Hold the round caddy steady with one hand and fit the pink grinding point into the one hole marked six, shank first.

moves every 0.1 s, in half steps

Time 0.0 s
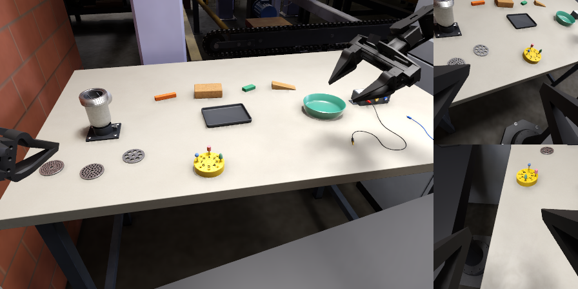C537 R557566387423557472458488590066 L436556332535554577593493463066

R498488501501500502500 L499492502502500501500
R475492499502504501500 L518496524499506504500
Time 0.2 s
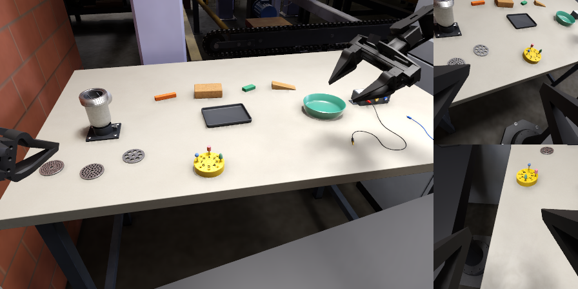C537 R557566387423557472458488590066 L436556332535554576592493463066

R438498499502512499500 L549500555497518510500
R402504496502518494500 L578506586494528515500
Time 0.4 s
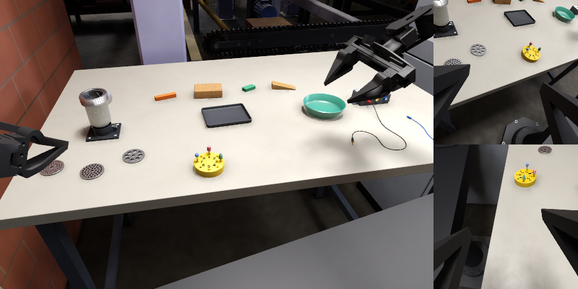C537 R553566387423558475461489592066 L439557336537557574591495459066

R380510492502522492500 L595514601491534518500
R373516486500522492500 L602524605486538519500
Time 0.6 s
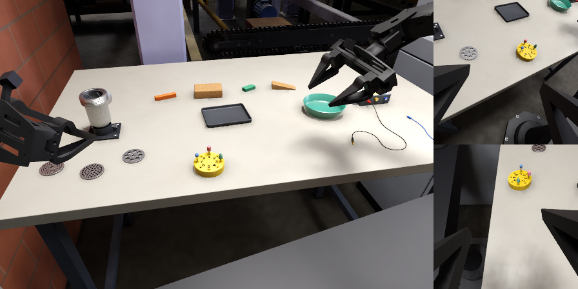C537 R544568386423561479467491594066 L446558343541561568587498450066

R372522481500522492500 L604532603486540521500
R377528480500522492500 L604540603484540520500
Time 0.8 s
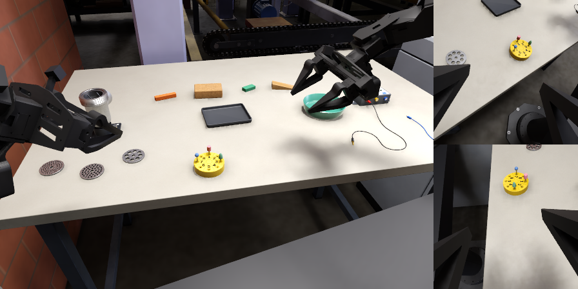C537 R535571385424563483473493596066 L454562351544567560581500441066

R379534481500522492500 L604548605486538521500
R383540482500520494500 L602558605486536519500
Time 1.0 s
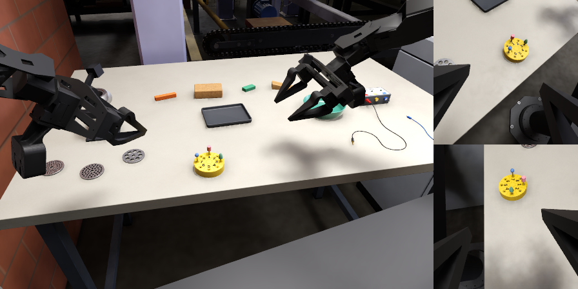C537 R526575383425565488479495598066 L462566359546572553575501434066

R384544485500520494500 L599566600486536519500
R386546485500520494500 L598572597486536519500
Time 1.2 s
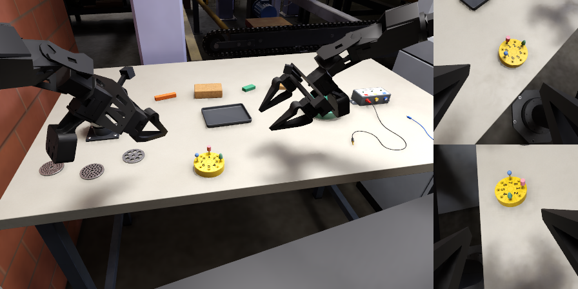C537 R518579382427567491485496599066 L469572367546576545568502427066

R388548486500520494500 L596574597485534519500
R388548484500518494500 L594576596487534517500
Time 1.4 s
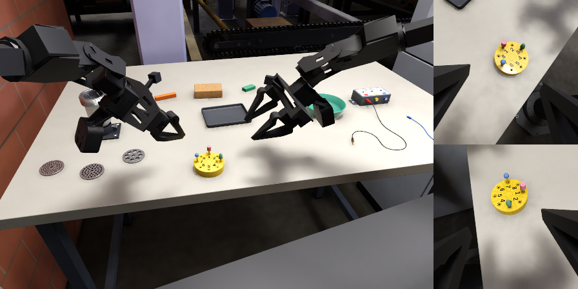C537 R510584381428570495491498600066 L476578374546581537561502421066

R387548481500518494500 L594574595487534517500
R407536485501514496500 L577558575490528514500
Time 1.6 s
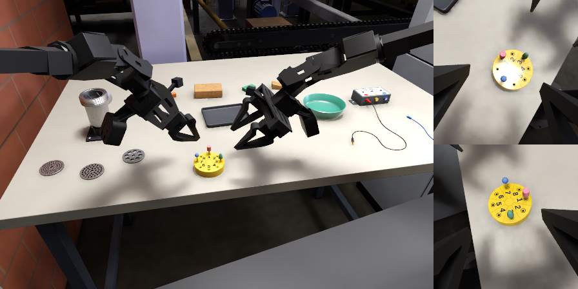C537 R502590380431572498496500600066 L483585381545584529554501416066

R437516489502508499500 L551532549
hold
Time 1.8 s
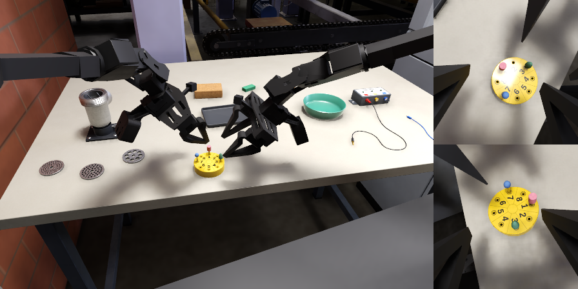C537 R498593378432573499498500600066 L487589384544586525550500413066

L513492514502504501500
hold
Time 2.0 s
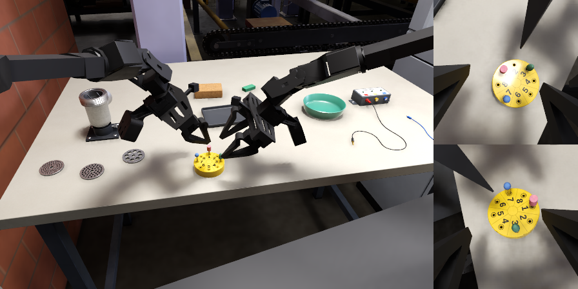C537 R497593378432573500498499600066 L487589385544587524549500413066

L507484506502502499460
R491498504 L509492507502500499460
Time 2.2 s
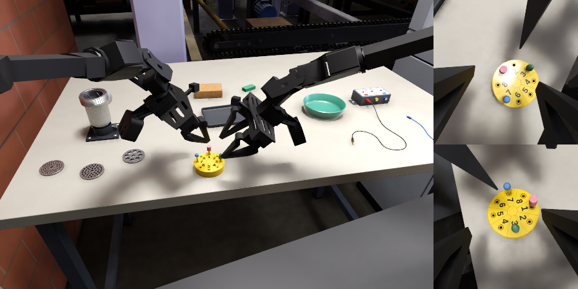C537 R497593379432573500498499600066 L487590385544587524549500413042

R495524509501504504500 L511504505502498499463
R496546513 L513512506502496501500
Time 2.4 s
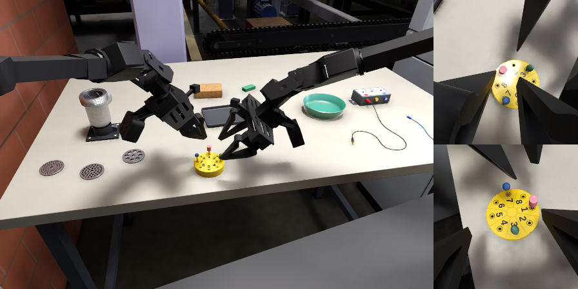C537 R496595379431573500499498600066 L488591385544587524549500413021

R500560516499506502500 L515514506504496501500
R494554515499506504500 L515516506
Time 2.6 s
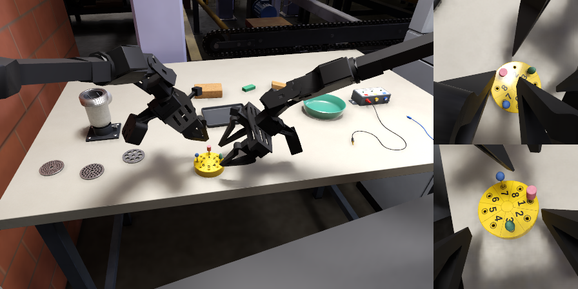C537 R496600380431573501499499600066 L489592385543587525550500414021

R483534508 L514516508504498499500
R476518504500504506500 L514516508504498499500
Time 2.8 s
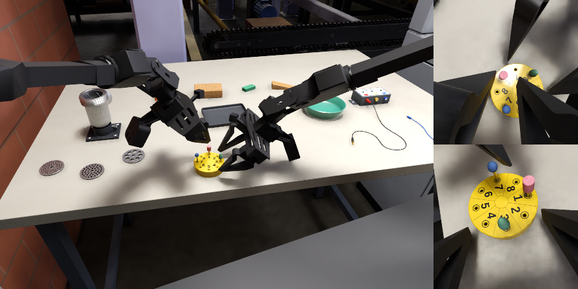C537 R496604380431573501501499600066 L489594386543587526550501414021

R471508498501502504500 L515516506504496499500
R469494498 L515512504
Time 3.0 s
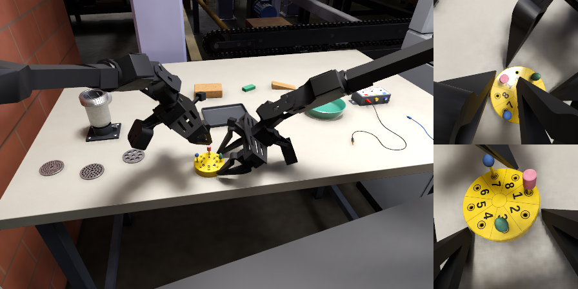C537 R495606380431573501501499600066 L490595386542586527551501414021

R476488497501500504500 L512506503502498501500
L506500502
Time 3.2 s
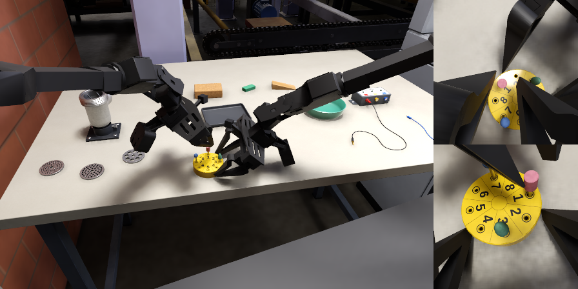C537 R493607380431572501501499600066 L491597386542587527552501414021

hold
hold
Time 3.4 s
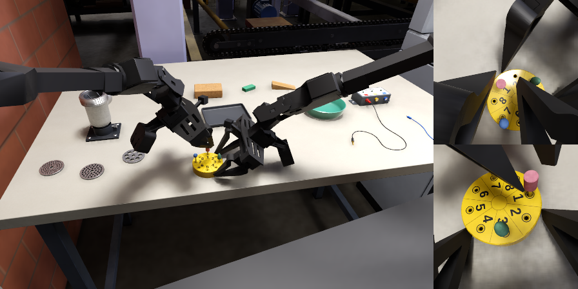C537 R493607380431572502501499600066 L491597386542587527552502414021

R490482499501500504490 L501492511503500497500
R490482499501500504490 L500494516
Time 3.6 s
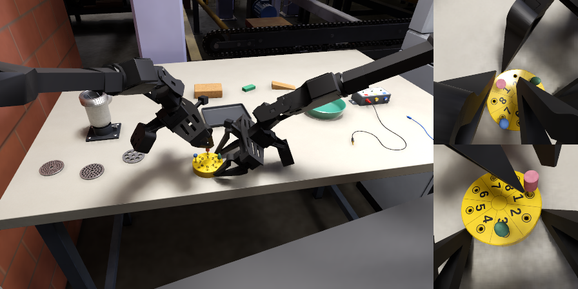C537 R493607380431572502501499600065 L491598386542587526551501414021

R490482499501500504490 L496504515503498497500
R490482499501500504490 L493510511501498498500
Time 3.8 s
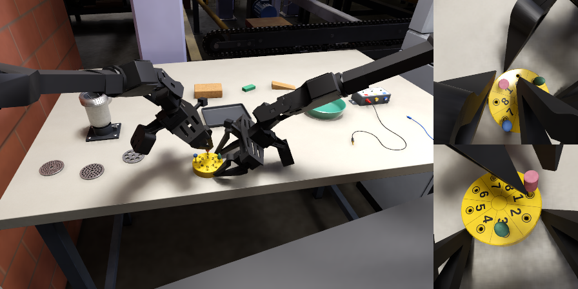C537 R493607380431572502501499600065 L491599387542587526552501414021

R490482499501500504490 L494510507
L495512503
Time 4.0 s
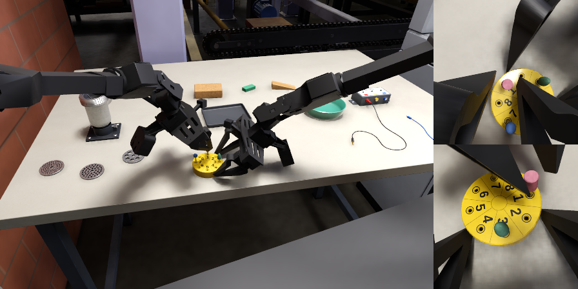C537 R493607380431572501501499600065 L490600387542587526552501414021

hold
hold
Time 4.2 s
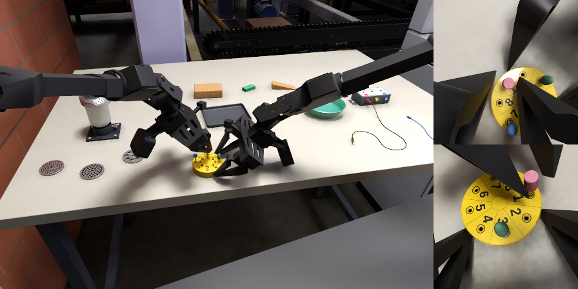C537 R493607380431572501501499600065 L490601387542587526552501414021

hold
hold
L502494501502498499496
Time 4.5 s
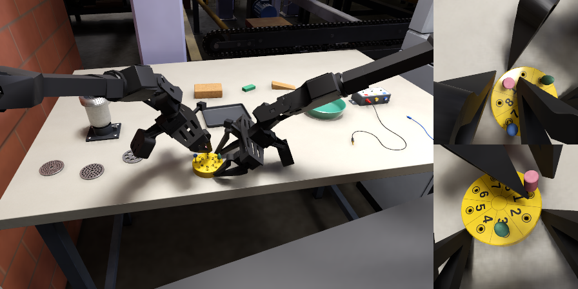C537 R493607380431572501501499600065 L490601387542587526552501414021

L504494499
L504494499
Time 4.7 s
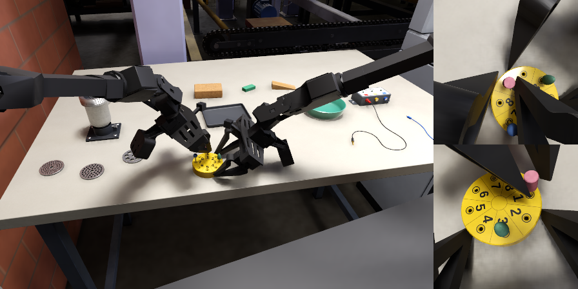C537 R493607380431572501501499600065 L490602387542587526552501415017

hold
hold
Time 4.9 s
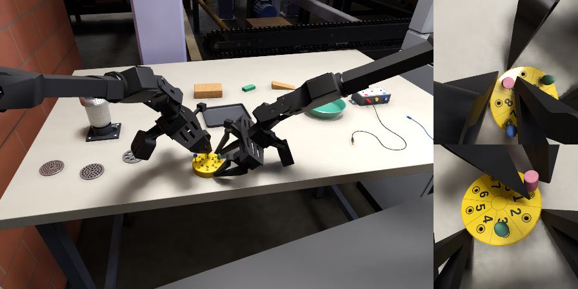C537 R493607380431572501501499600065 L490602387542587526552501415017

hold
L501486502501500496500
L500482506498502493500
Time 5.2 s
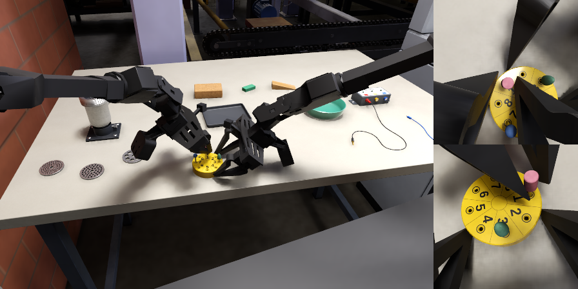C537 R493607380431572501501499600065 L490602387542587526552500415017

hold
R491482502 L499482510500500494500
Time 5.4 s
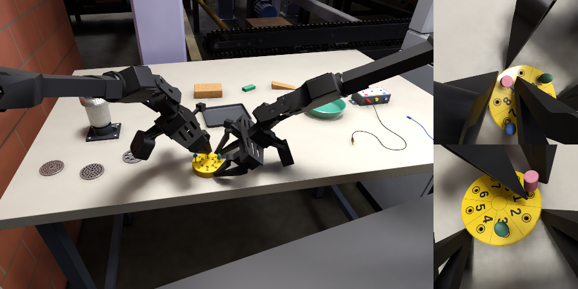C537 R493607380431572501501499600065 L490602386544587524551498414017

hold
L504482509
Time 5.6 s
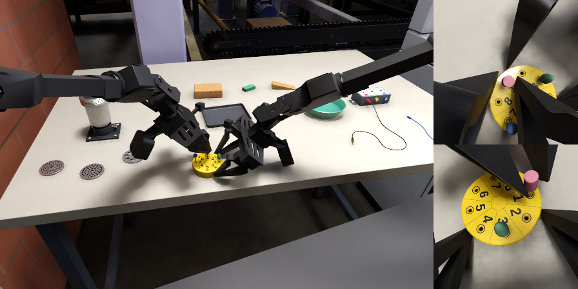C537 R493607380431572501501499600065 L490602387544587524552497414017

L504482509503500497497
L502482509505500497496
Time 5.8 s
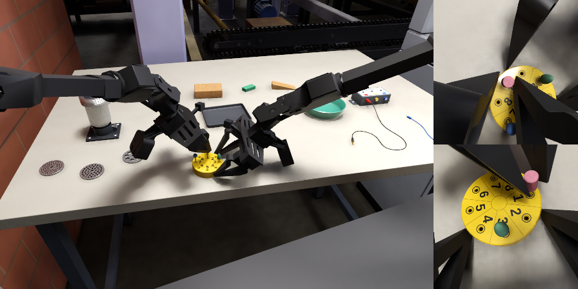C537 R493607380431572501501499600065 L490602387544586524552497414013

hold
L502484509505500497497
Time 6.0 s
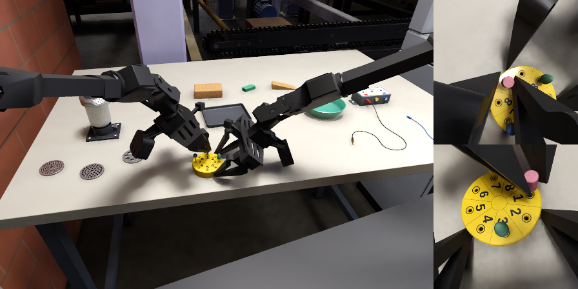C537 R493607380431572502501499600065 L490602387544586524551497414010

hold
L502484509502498499497
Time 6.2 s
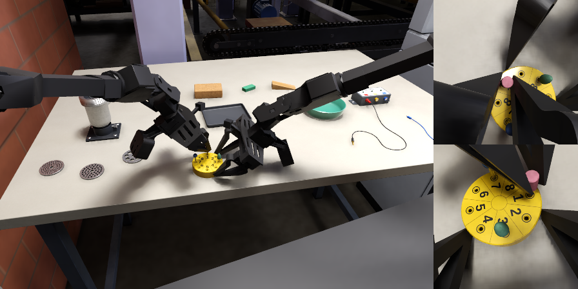C537 R493607380431572502501499600065 L490602387545586524551497414009

hold
hold
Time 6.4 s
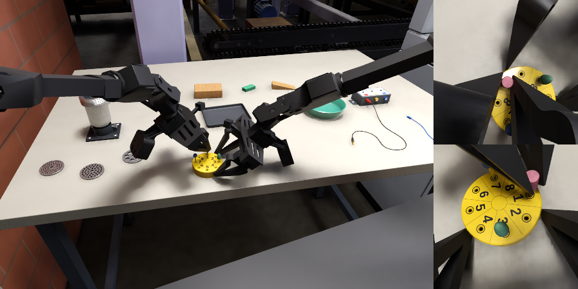C537 R493607380431572501501499600065 L490602387544586524552497414008

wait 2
L504482507
L506474508505500497500
L508452510507500496500
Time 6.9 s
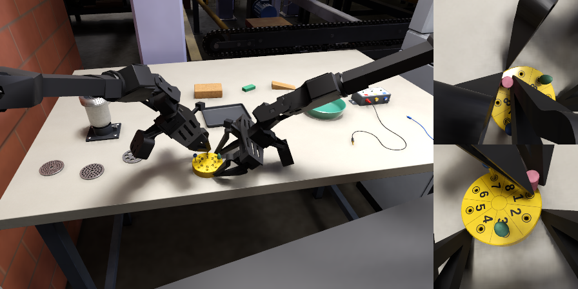C537 R493607380431572501501499600065 L490602387544587524552497414008

L507430512512500495500
L507422512
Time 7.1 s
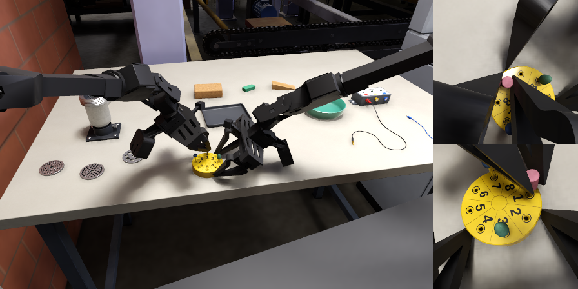C537 R493607380431572501501499600065 L490601387544587523552497414008

L509418513
L509412513514500494500
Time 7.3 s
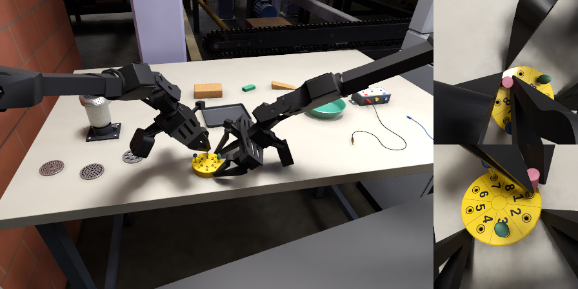C537 R493607380431572501501499600064 L490601386543587523552497414008

L509408513
L509404513
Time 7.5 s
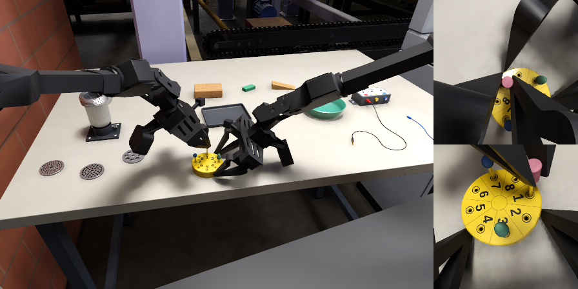C537 R493607380431572501501499600064 L490598387544587524552497414008

L508408510
L501420502512500493500
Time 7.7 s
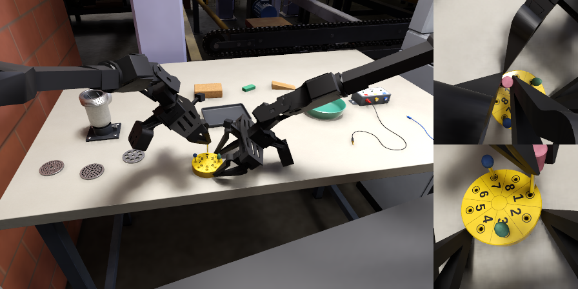C537 R493607380431572501501499600064 L490596387544586524552497414008

L495432496513498491500
L493440494
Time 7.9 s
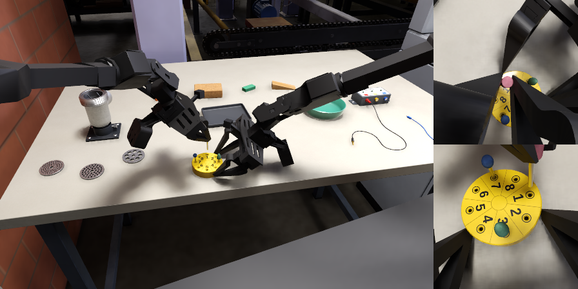C537 R493607380431572501501499600064 L490594386545586525552498414008

hold
L498452501
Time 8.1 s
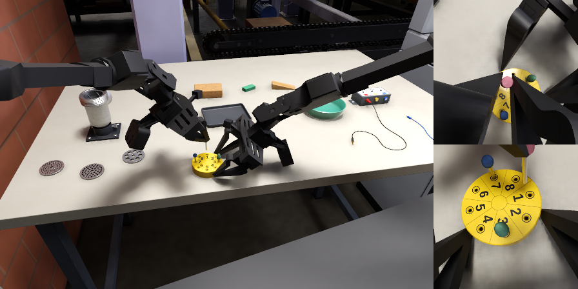C537 R493607380431572501501499600064 L489594386546585525552498415008

hold
L500452500509500496497
L498450479509500496504
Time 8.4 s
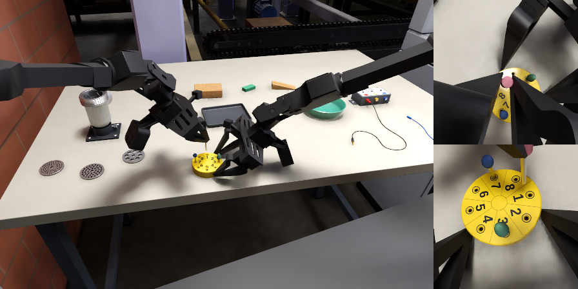C537 R493607380431572501501499600064 L489594385546585525552498415008

L493448457
L490448445
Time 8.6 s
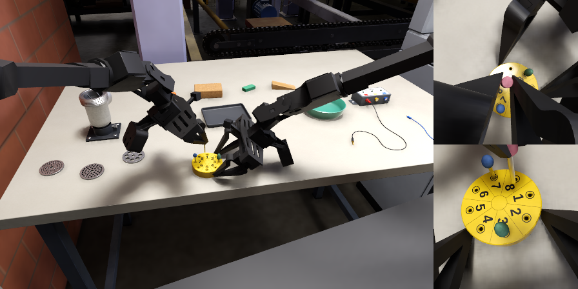C537 R493607380431572501501499600064 L488594383545586525552498415008

L490450447
L489458464507500498500
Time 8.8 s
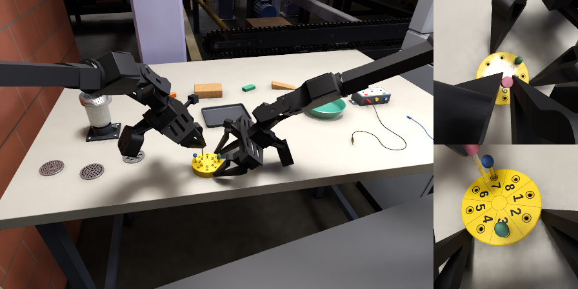C537 R493607380431572501501499600064 L487593378545585526552498415008

L491468481502500499500
L491488493
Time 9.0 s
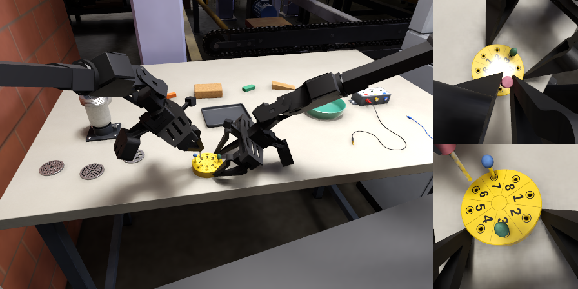C537 R493607380431572501501499600064 L486593376545586525552498415008

L492508498
L492508500
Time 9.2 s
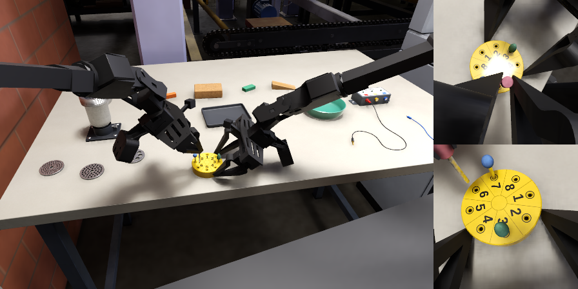C537 R493607380431572501501499600064 L486594375545586524552497414008

L495504503
hold
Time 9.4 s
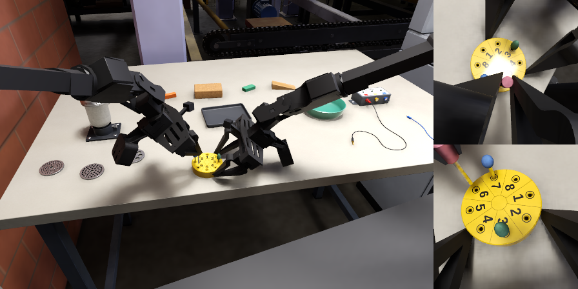C537 R493607380431572501501499600064 L485595375545585525552498414008

hold
L499496504
L499498504
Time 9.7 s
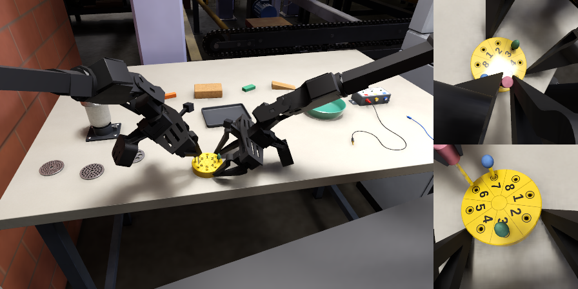C537 R493607380431572501501499600064 L485595375545585526552498414008

L499500504
L499502502
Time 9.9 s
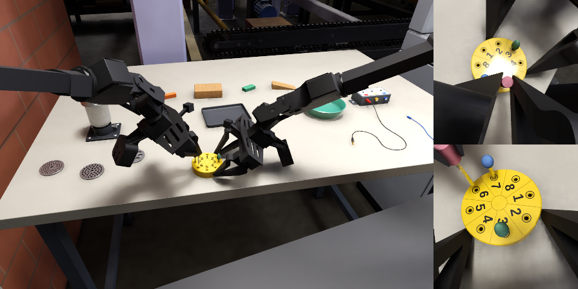C537 R493607380431572501501499600064 L485596375546585526552498414008

hold
hold
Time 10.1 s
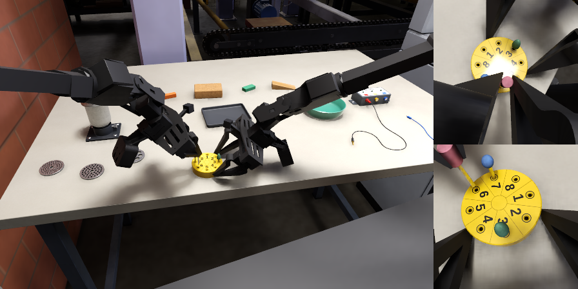C537 R493607380431572501501499600064 L485596375546585526552498414008

L499498502
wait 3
L498498501
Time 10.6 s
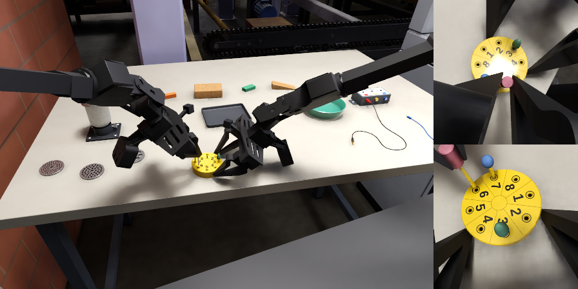C537 R493607380431572501501499600064 L485596375546585526552498414008

hold
hold
L499498502
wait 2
L499498502
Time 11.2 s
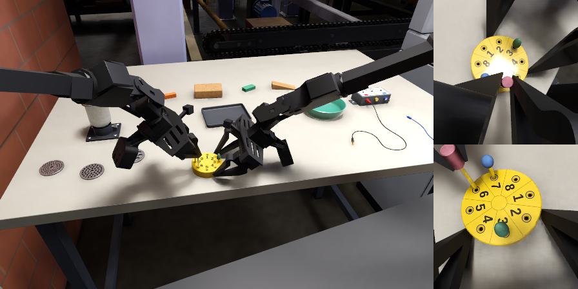C537 R493607380431572501501499600064 L485597375546585526552498414008

L500500500
hold
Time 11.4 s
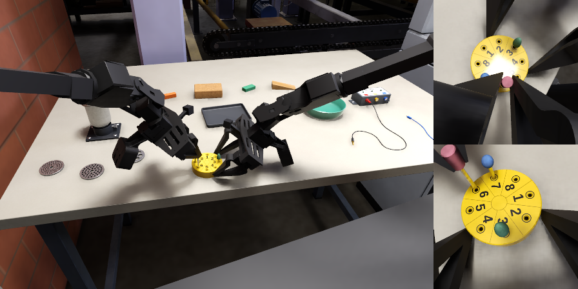C537 R493607380431572501501499600064 L485597375546585526552498414008

hold
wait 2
L499500502
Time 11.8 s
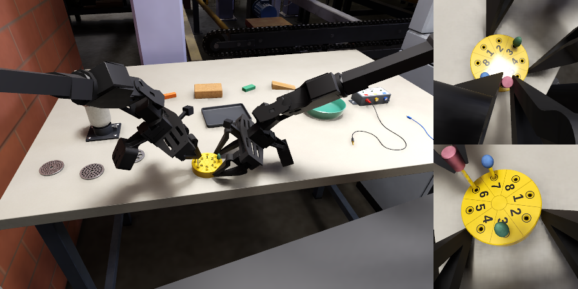C537 R493607380431572501501499600064 L485597375546585526552498414008

L500504500
L498508499
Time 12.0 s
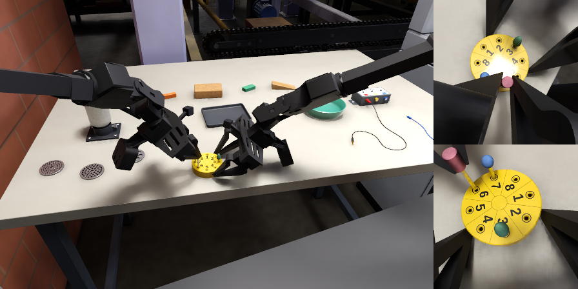C537 R493607380431572501501499600064 L485598375546585526552498414008

L498510499
L498510499
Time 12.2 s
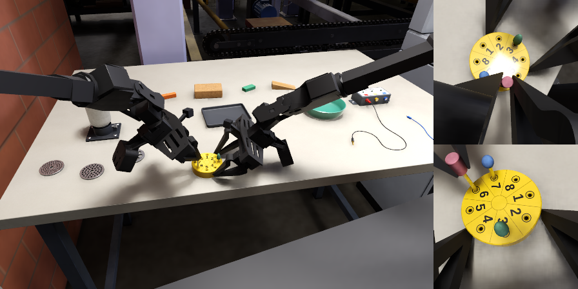C537 R493607380431572501501499600064 L485598375546585526552498414008

L496510499
hold
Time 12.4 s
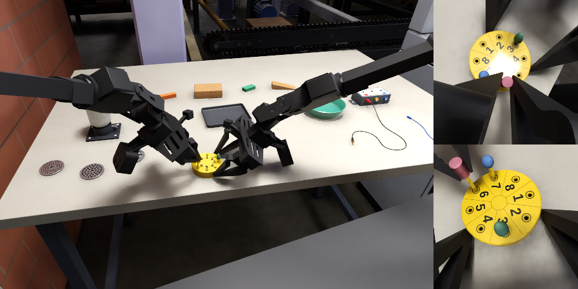C537 R493607380431572501501499600064 L485599375546585526552498414008

hold
hold
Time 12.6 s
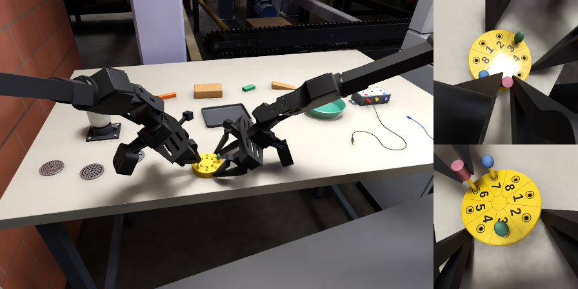C537 R493607380431572501501499600064 L485600375546585526552498414008

L498500501
L498500501500498500508
L498504499
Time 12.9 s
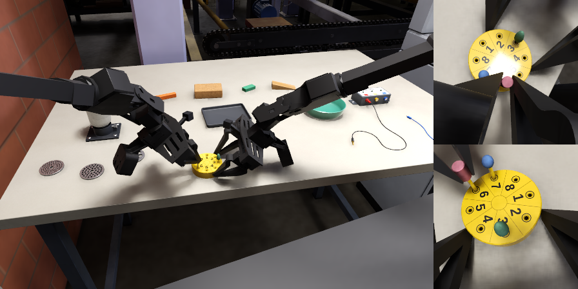C537 R493607380431572501501499600064 L485600375546585526552498414008

L498508499
L498512499
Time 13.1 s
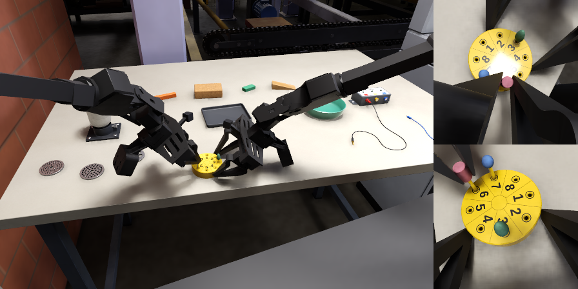C537 R493607380431572501501499600064 L485600375546585526552498415009

L499516498
L499514498500500500508
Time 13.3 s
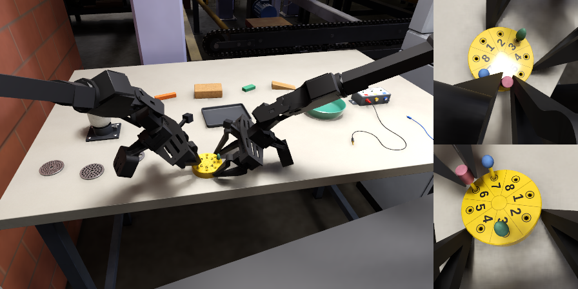C537 R493607380431572501501499600064 L485601375546585526552498415009

hold
hold
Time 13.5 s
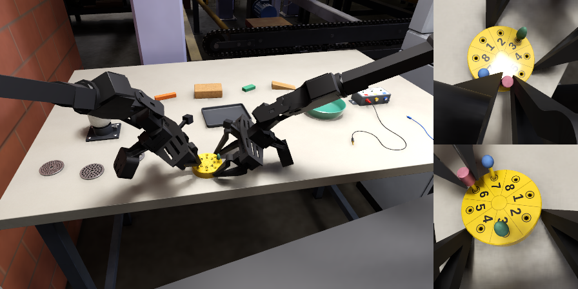C537 R493607380431572501501499600064 L485602375546585527552498415009

R495482503501500504510 L499506498500500500510
L499506498500500500506
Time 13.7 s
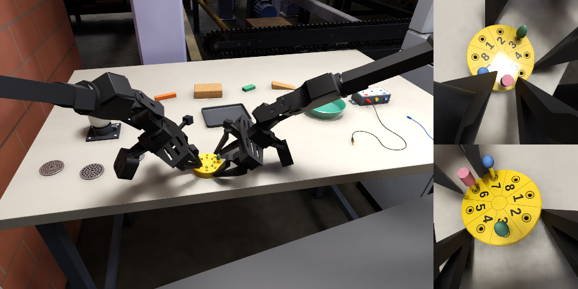C537 R493607380431572501501499600066 L485603374546585526552498415019

hold
R495482505
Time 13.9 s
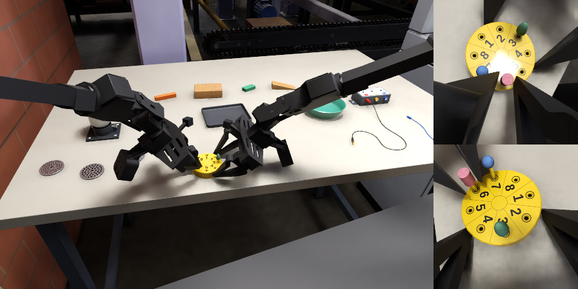C537 R493607379431572501501499600066 L485603374546585526552498415015

hold
hold
R498464506 L503464511507500498500
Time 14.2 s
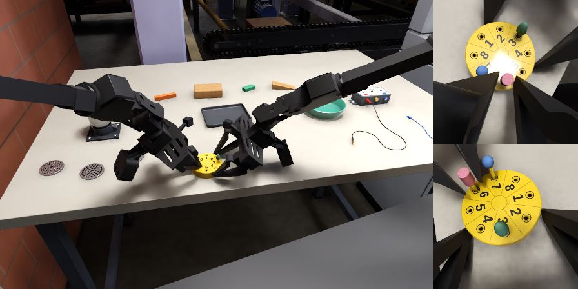C537 R493607380431572501501499600066 L485603374546585526552498415015

R502450507502500507500 L505432520510500494500
R506442508504502509500 L507414521512500495500
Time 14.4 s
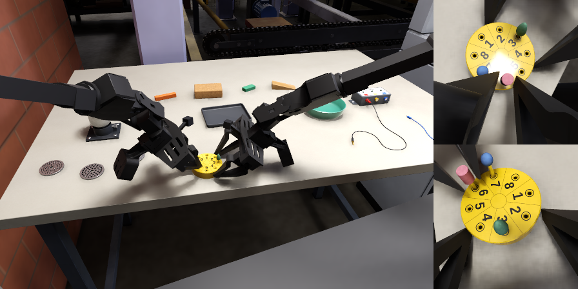C537 R493607380431573501501500600066 L485602374546585525552498415015

R512434510 L503400519
R521418508 L486398505511500497500
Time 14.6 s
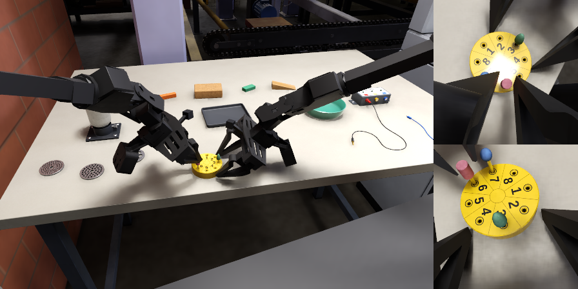C537 R495606380431573501501499600066 L485598375546585526552498415015

R531406509 L470400490
R536388506 L457400482
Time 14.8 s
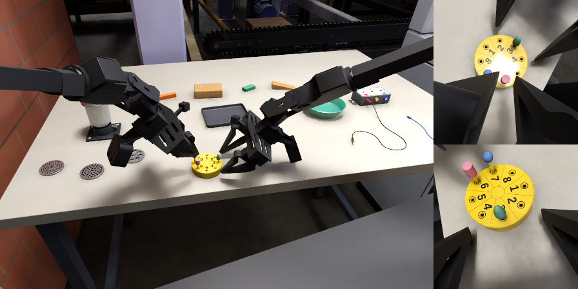C537 R498603380431572502501499600066 L483593374546585526552499414015

R538372506 L453404477
R538362504502500509500 L451406476507500498500
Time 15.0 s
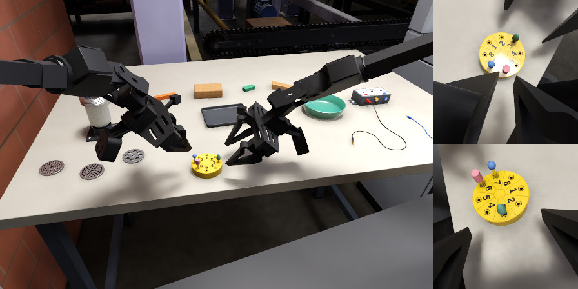C537 R501597380431572502502499600066 L479588372546585527552499415015

R538362504 L454410477
R530386504 L466424482
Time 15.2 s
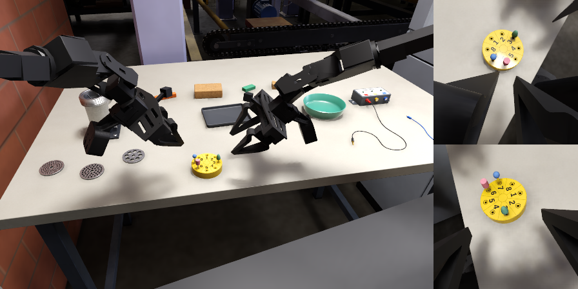C537 R503590380431572501501500600066 L476584371546585526552499414015

hold
R510440503
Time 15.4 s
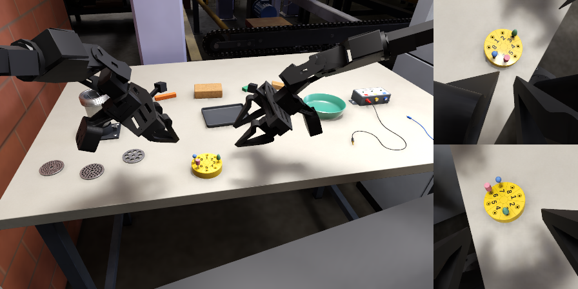C537 R505586380431572501501499600066 L474582370546585527552499414015

hold
hold
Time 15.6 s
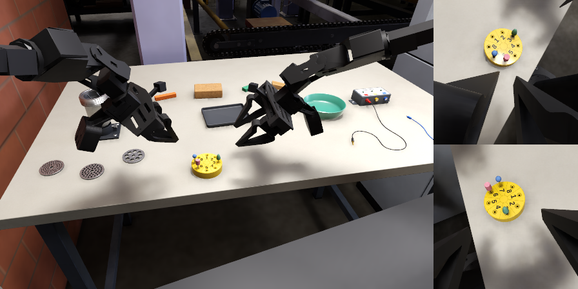C537 R505586380431572501501499600066 L474582370546585526552499414015

hold
hold
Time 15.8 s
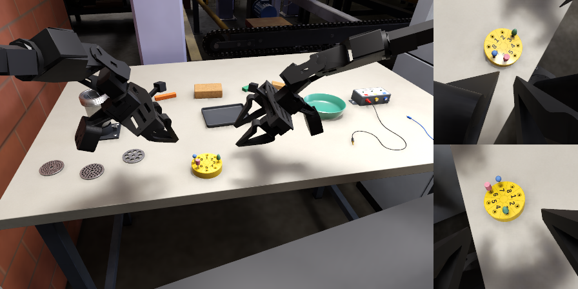C537 R505586380431572501501499600066 L474582370546585526552499414015

hold
hold
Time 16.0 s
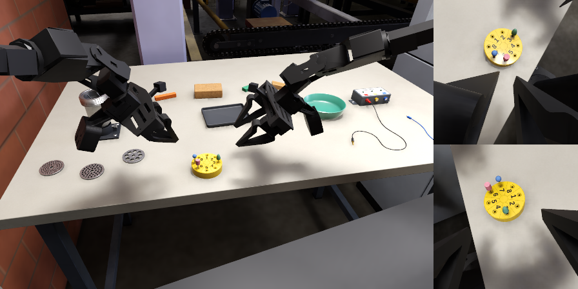C537 R505586380431572501501499600066 L474582370546585526552499414015

hold
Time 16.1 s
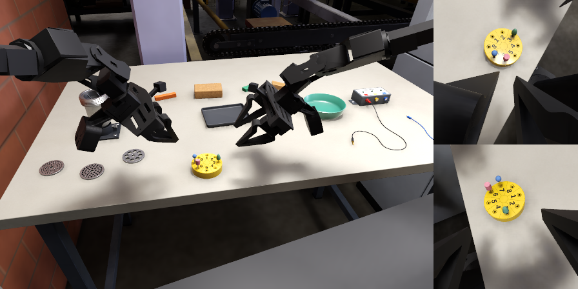C537 R505586380431572501501499600066 L474582370546585526552499414015

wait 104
L499468502
hold
hold
hold
hold
hold
hold
hold
hold
hold
hold
hold
hold
hold
hold
hold
hold
hold
hold
hold
hold
hold
hold
hold
hold
hold
hold
hold
hold
hold
hold
hold
hold
hold
hold
hold
hold
hold
hold
hold
done
